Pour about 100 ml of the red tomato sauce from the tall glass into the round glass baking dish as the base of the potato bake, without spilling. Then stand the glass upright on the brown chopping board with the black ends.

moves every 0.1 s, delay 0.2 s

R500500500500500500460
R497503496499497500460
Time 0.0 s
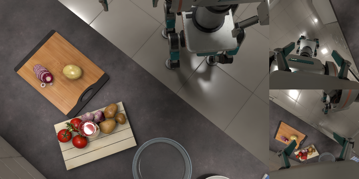C577 R499699366500600500600500507144e492678437 L604712348500600500400500492144e679682367

R493507490497493500460
R484517479493483501461
R474527465488472502500
R467534455485463503500
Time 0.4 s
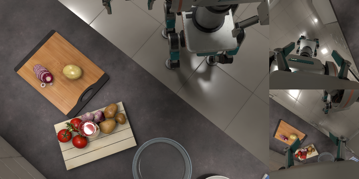C577 R498700365500600498599500512105e490678437 L605712348500600500400500492144e679682367

R464537450482459505500
R465537449482457508500
R467536450481457510500e456558482
R468534452481458512500
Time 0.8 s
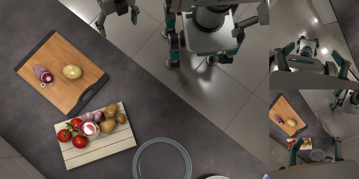C577 R487710351500599483588509548101e475691432 L604713348500600500400500492144e679682367

R469534453481459514500
R471532455481459517500
R473530456481460519500
R475528458481461521500
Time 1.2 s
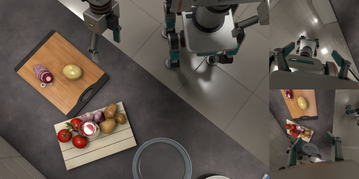C577 R476721337500593463555531578101e462709427 L604712348500600500400500492144e679682367

R477527459482462523500e485550496
R479526460482464525500e490540505
R480524462482465527500e495528514
R482522464481466528500
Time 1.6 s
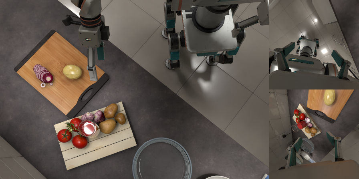C577 R468730323500583445509555583101e455727424 L604712348500600500400500492144e679682367

R482521466481468530500
R484521468481469531500
R485519470481471533500
R487517472481473534500
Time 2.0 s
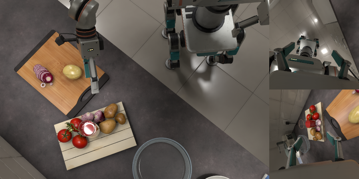C577 R462737312499571429461565566101e454735428 L604712348500600500400500492144e679682367

R488516474481475535500
R490514475482476536500
R491513477482478538500
R494510479482480538500
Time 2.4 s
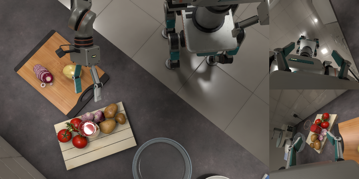C577 R458743303499555417423553536101e454739434 L604712348500600500400500492144e679682367

R495509481483483536500e501509508
R497506485485487531500e500509506
R498505488488490525500
R500503492491494518500
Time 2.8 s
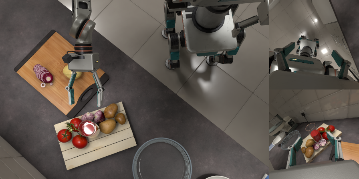C577 R456746296499539408403521510101e455741438 L604712348500600500400500492144e679682367

R500502496495496511500
R500501498497498506500
hold
hold
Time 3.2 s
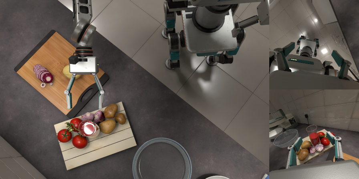C577 R456747293499530405400501502101e455743439 L604712348500600500400500492144e679682367

R500500500
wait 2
R503505488
R506511476
R508519460
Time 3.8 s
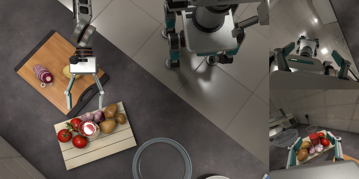C577 R455747293499529404400500501101e455743439 L604712348500600500400500492144e679682367

R507524450
R505522449
R503519454
R502513466
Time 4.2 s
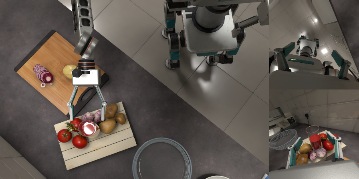C577 R457753281499529404400500501101e453744429 L604713348500600500400500492144e679682367

R501509476
hold
R500502494
hold
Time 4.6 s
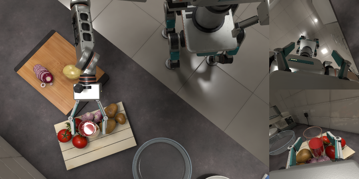C577 R458757270499529404400500501101e452746417 L604712348500600500400500492144e679682367

R500500499500500500460
R500500500500500500460
R500500500500500500460
R500500500500500500460
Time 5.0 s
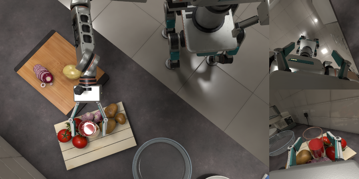C577 R458757269499529404400500501101e452746416 L604712348500600500400500492144e679682367

R500500500500500500460
R500500500500500500460
R501501500500500500460
R501501500500500500490
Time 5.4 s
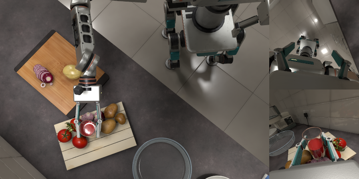C577 R458757269499529404400500501058e452746416 L604712348500600500400500492144e679682367

R501501500500500500490
R500501500500500500490
hold
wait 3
R501490500
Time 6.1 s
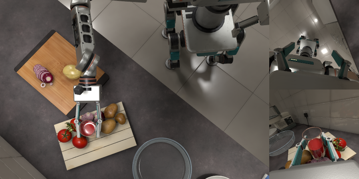C577 R458757269499529404400500501058e452746416 L604712348500600500400500492144e679682367

R501478500
R501458499
R504442499500500500500
R517441495500499499500
R533450490501498498500
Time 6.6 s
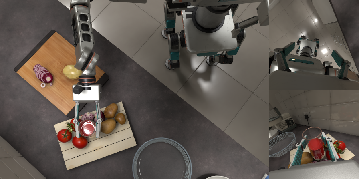C577 R458750269499529404400500501058e452746415 L604712348500600500400500492144e679682367

R548466484504498494500
R558479481506497491500
R563491479508497488500
R566499479509497487500
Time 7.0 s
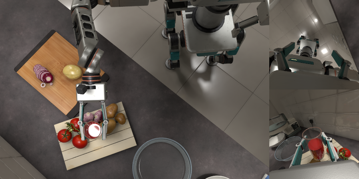C577 R468736266502532405400503499058e452747406 L604712348500600500400500492144e679682367

R567504478510497487500e515500450
R567507479511497486500e517498451
R567509479511497486500e519497453
R566511479511497486500
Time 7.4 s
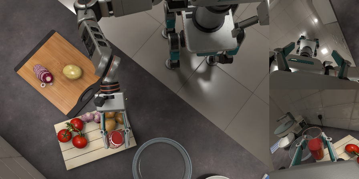C577 R488736258510540409402518497058e456748390 L604712348500600500400500492144e679682367

R566513479511498486500
R566516479512498486500
R565517480513498486500
R564518480513497486500
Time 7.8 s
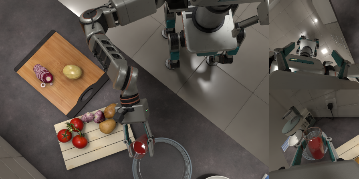C577 R509739251519548415406533497058e462747375 L604712348500600500400500492144e679682367

R559517482512497486500
R551516485511498487500
R540513488509498490500
R529510492507499492500
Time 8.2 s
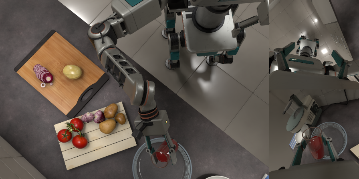C577 R528745244530556422412547500058e471748361 L604712348500600500400500492144e679682367

R517506495
R508502498
hold
hold
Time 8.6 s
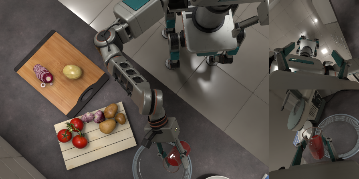C577 R537748241535558427416554503058e476749354 L604712348500600500400500492144e679682367

hold
hold
hold
hold
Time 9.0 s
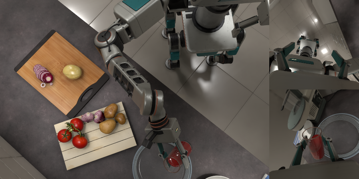C577 R538748241536558427416555503058e477749354 L604712348500600500400500492144e679682367

hold
hold
hold
hold
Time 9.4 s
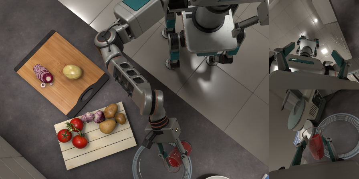C577 R538748241536558427416555503058e477749354 L604712348500600500400500492144e679682367

hold
hold
hold
hold
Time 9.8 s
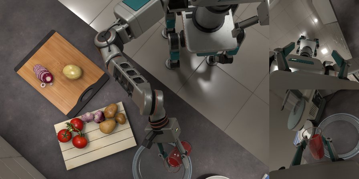C577 R538748241536558427416555503058e477749354 L604712348500600500400500492144e679682367

hold
hold
hold
hold
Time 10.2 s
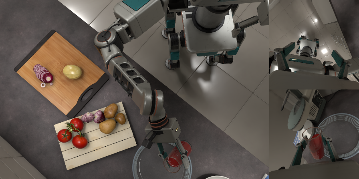C577 R538748241536558427416555503058e477749354 L604712348500600500400500492144e679682367

hold
hold
hold
R501501501504500496500
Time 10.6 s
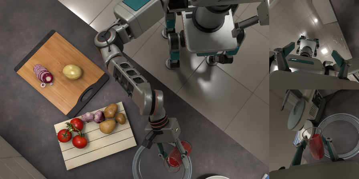C577 R538748241536558427416555503058e477749354 L604712348500600500400500492144e679682367

R502503502507500492500
R503506502511500488500
R503508502514500485500
R503510502516500483500
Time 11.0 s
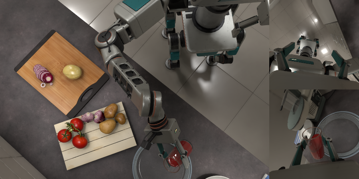C577 R538749241538560429419558505058e477749354 L604712348500600500400500492144e679682367

R503511502516500482500
R502513502517500481500
R501513501517500481500
R500512501517500481500
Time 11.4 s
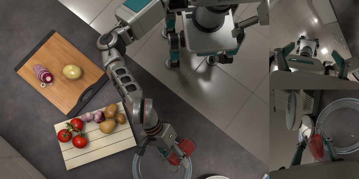C577 R539753242550562439431570516058e479750352 L604712348500600500400500492144e679682367

R500510500517500482500
R499506499517500482500
R497500498517500482500
R497496498517501482500
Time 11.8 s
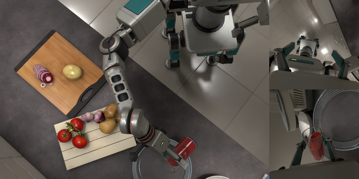C577 R539757242562561451446579529058e481753349 L604712348500600500400500492144e679682367

R497492498516501482500
R497492498514501484500
R497493498511500487500
R498496498507500492500
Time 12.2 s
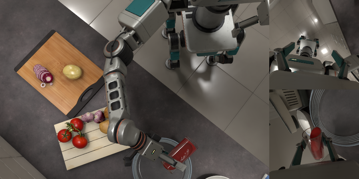C577 R538756241574555461463582544058e486752345 L604712348500600500400500492144e679682367

R499497499
hold
hold
hold
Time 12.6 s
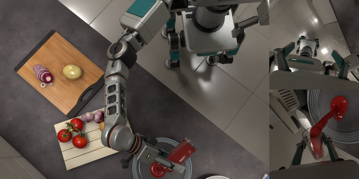C577 R537755240579551465470581550058e489751343 L604712348500600500400500492144e679682367

hold
R500499501501500499500
R500499501
hold
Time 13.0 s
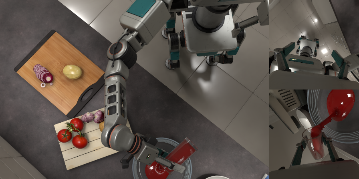C577 R537755240579551465470581550058e489750343 L604713348500600500400500492144e679682367

hold
hold
hold
hold
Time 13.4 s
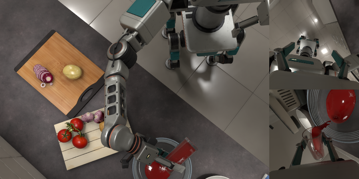C577 R537755240579550465470581550058e489750343 L604713348500600500400500492144e679682367

hold
hold
hold
hold
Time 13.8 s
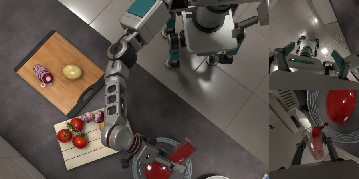C577 R537755240579550465470581550058e489750343 L604712348500600500400500492144e679682367

R500499500500500501500
R501501501497500503500
R502502502493500507500
R502505503489500512500
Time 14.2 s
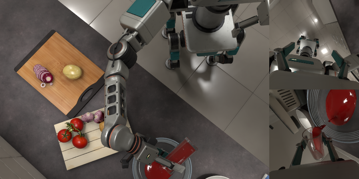C577 R537755240579551465470581550058e490750343 L604712348500600500400500492144e679682367

R503506503486500515500
R503505504484500517500
R503503504484499518500
R502497503483499518500
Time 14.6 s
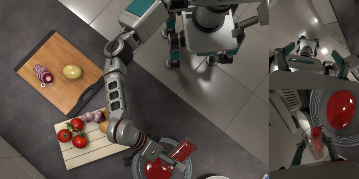C577 R538756241571556458459582541058e486752345 L604712348500600500400500492144e679682367

R502491502483499518500
R502487502483500518500
R502484502483500518500
R500484501483500518500
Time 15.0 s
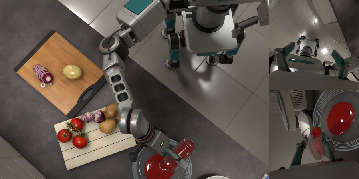C577 R539756242559561448442578526058e481752349 L604712348500600500400500492144e679682367

R500484500483500518500
R499485500483500518500
R499486500483500519500
R498488499483500519500
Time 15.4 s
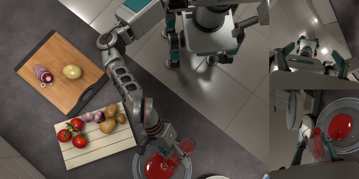C577 R539751242546561436427568512058e479750352 L604713348500600500400500492144e679682367

R498488498483500519500e493493507
R497490498483500518500
R497491498484500518500
R497493498486499516500
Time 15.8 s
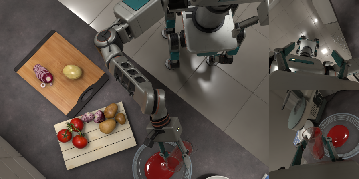C577 R538748241533557425414552501058e477748354 L604713348500600500400500492144e679682367

R498495498489499513500
R498497499493500508500
R499498499496500504500
R500499500
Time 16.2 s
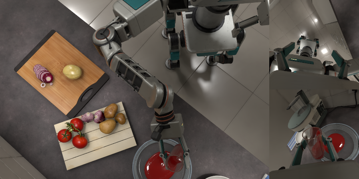C577 R538746241524551417407536494058e475748356 L604712348500600500400500492144e679682367

hold
hold
hold
hold
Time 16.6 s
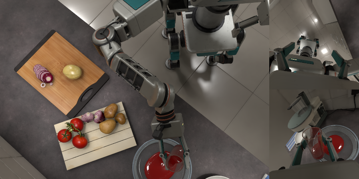C577 R537746241523549416406533494058e475748356 L604712348500600500400500492144e679682367

hold
hold
hold
hold
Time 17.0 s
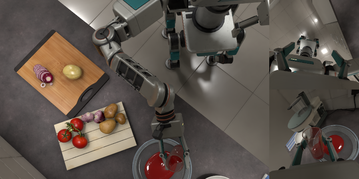C577 R537746241523549416406533494058e475748356 L604712348500600500400500492144e679682367

hold
hold
hold
hold
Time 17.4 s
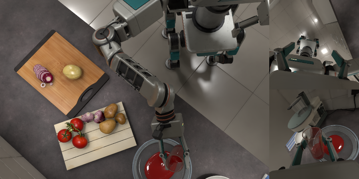C577 R537746241523549416406533494058e475748356 L604712348500600500400500492144e679682367

hold
hold
hold
R491495506
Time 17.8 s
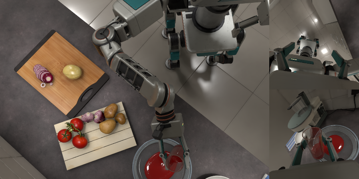C577 R537746241523549416406533494058e475748356 L604712348500600500400500492144e679682367

R480490512499500501500
R463484521498500502500
R450481529497499503500
R441481533496499504500
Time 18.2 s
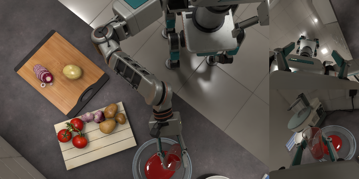C577 R534744242523549416406533493058e473748358 L604713348500600500400500492144e679682367

R437483536496499505500
R436485536495499506500
R436486537494499507500
R435487537493498508500
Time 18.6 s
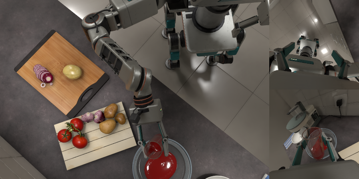C577 R516739253521546414404528491058e464747371 L604712348500600500400500492144e679682367

R434489538492498508500
R434490538492498509500
R434491538491498509500
R435492538492498509500
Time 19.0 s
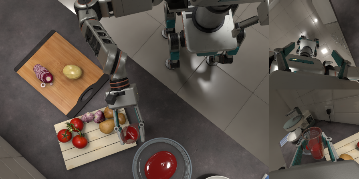C577 R496735265519541411403519488058e456748390 L604712348500600500400500492144e679682367

R434493537492498508500e493496560
R434494537492498508500e496500557
R434495537493498507500
R434497538494497506500
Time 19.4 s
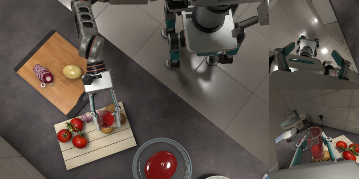C577 R476733277518535408402508484058e452746410 L604712348500600500400500492144e679682367

R434499538496497504500
R434501538497497503500
R435504538498497501500
R436508538499496501500e503509519
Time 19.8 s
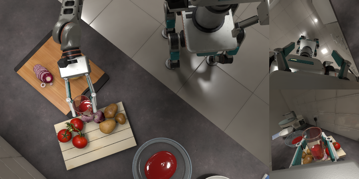C577 R455732289519530407402501481058e452747425 L604712348500600500400500492144e679682367

R438515536e502510513
R447530531500497500500
R458544524500497500500
R473554517
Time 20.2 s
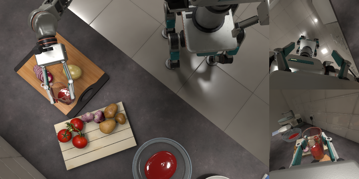C577 R435736301522529407403501477058e453749432 L604713348500600500400500492144e679682367

R485555509
R494549504
R498539502
R500527501
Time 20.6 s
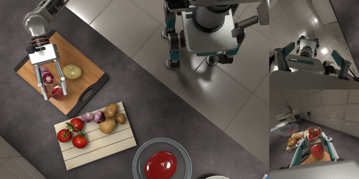C577 R426752306524529407403501475058e454753436 L604712348500600500400500492144e679682367

R500518501
R500510500
R501506500
hold
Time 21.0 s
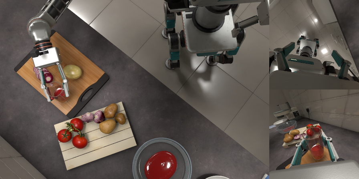C577 R426761307524529408403501475058e454755438 L604712348500600500400500492144e679682367

R500501500
hold
hold
hold
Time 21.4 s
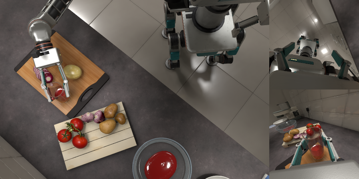C577 R426762307524529407403501475058e454755438 L604712348500600500400500492144e679682367

hold
hold
hold
hold
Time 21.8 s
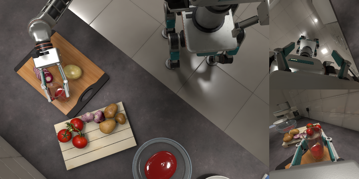C577 R426762307524529408403501475058e454755438 L604712348500600500400500492144e679682367

hold
hold
hold
hold
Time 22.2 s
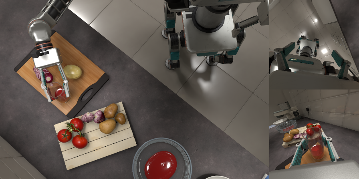C577 R426762307524529408403501475058e454755438 L604713348500600500400500492144e679682367

hold
hold
hold
hold
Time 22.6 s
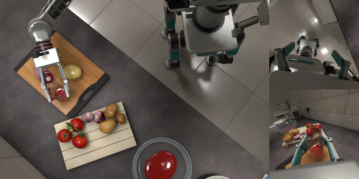C577 R426762307524529408403501475058e454755438 L604712348500600500400500492144e679682367

hold
R500500500
hold
hold
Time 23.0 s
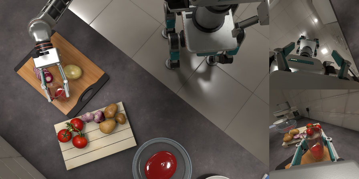C577 R426762307524529408403501475058e454755438 L604712348500600500400500492144e679682367

hold
R500500500500500500540
hold
hold
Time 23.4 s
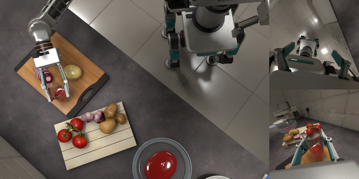C577 R426762307524529408403501475058e454755438 L604712348500600500400500492144e679682367

hold
hold
hold
R500500501
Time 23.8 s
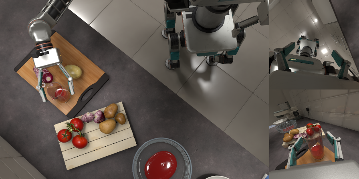C577 R426762307524529408403501475098e454755438 L604712348500600500400500492144e679682367

R498497509
R495493519
R490484535
R487475547500500501500
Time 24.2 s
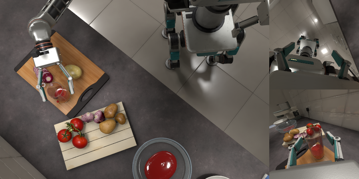C577 R426761308524529408403501475098e454755439 L604712348500600500400500492144e679682367

R485466554
R486461554
R488462545500500500500e507493520
R491468535
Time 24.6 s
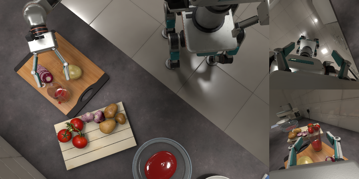C577 R422754322524529407403500475098e457754446 L604712348500600500400500492144e679682367

R495479521
R497489511
hold
hold
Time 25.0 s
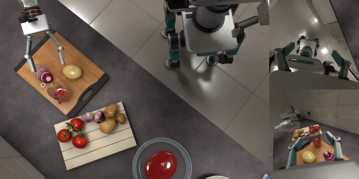C577 R420744333523530407403500476098e459752452 L604712348500600500400500492144e679682367

hold
hold
hold
hold
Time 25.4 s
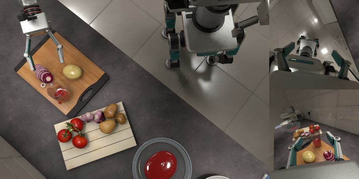C577 R419744333524530407403500475098e459751452 L604712348500600500400500492144e679682367

hold
hold
hold
hold
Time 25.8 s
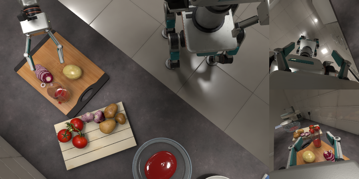C577 R419744333524529407403500475098e459751452 L604712348500600500400500492144e679682367

hold
hold
hold
hold
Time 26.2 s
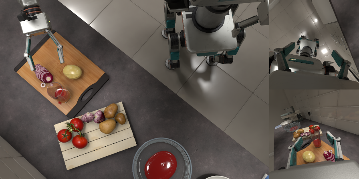C577 R419744333524529407403500475098e459751452 L604712348500600500400500492144e679682367

hold
hold
hold
hold
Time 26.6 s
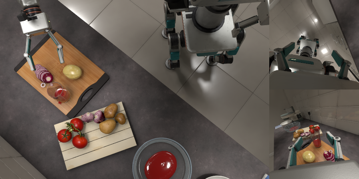C577 R419744333524529407403500475098e459751452 L604712348500600500400500492144e679682367

hold
hold
hold
hold
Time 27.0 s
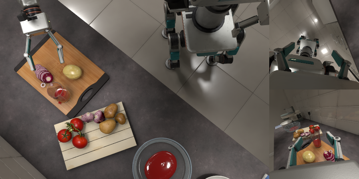C577 R419744333524529407403500475098e459751452 L604712348500600500400500492144e679682367

done
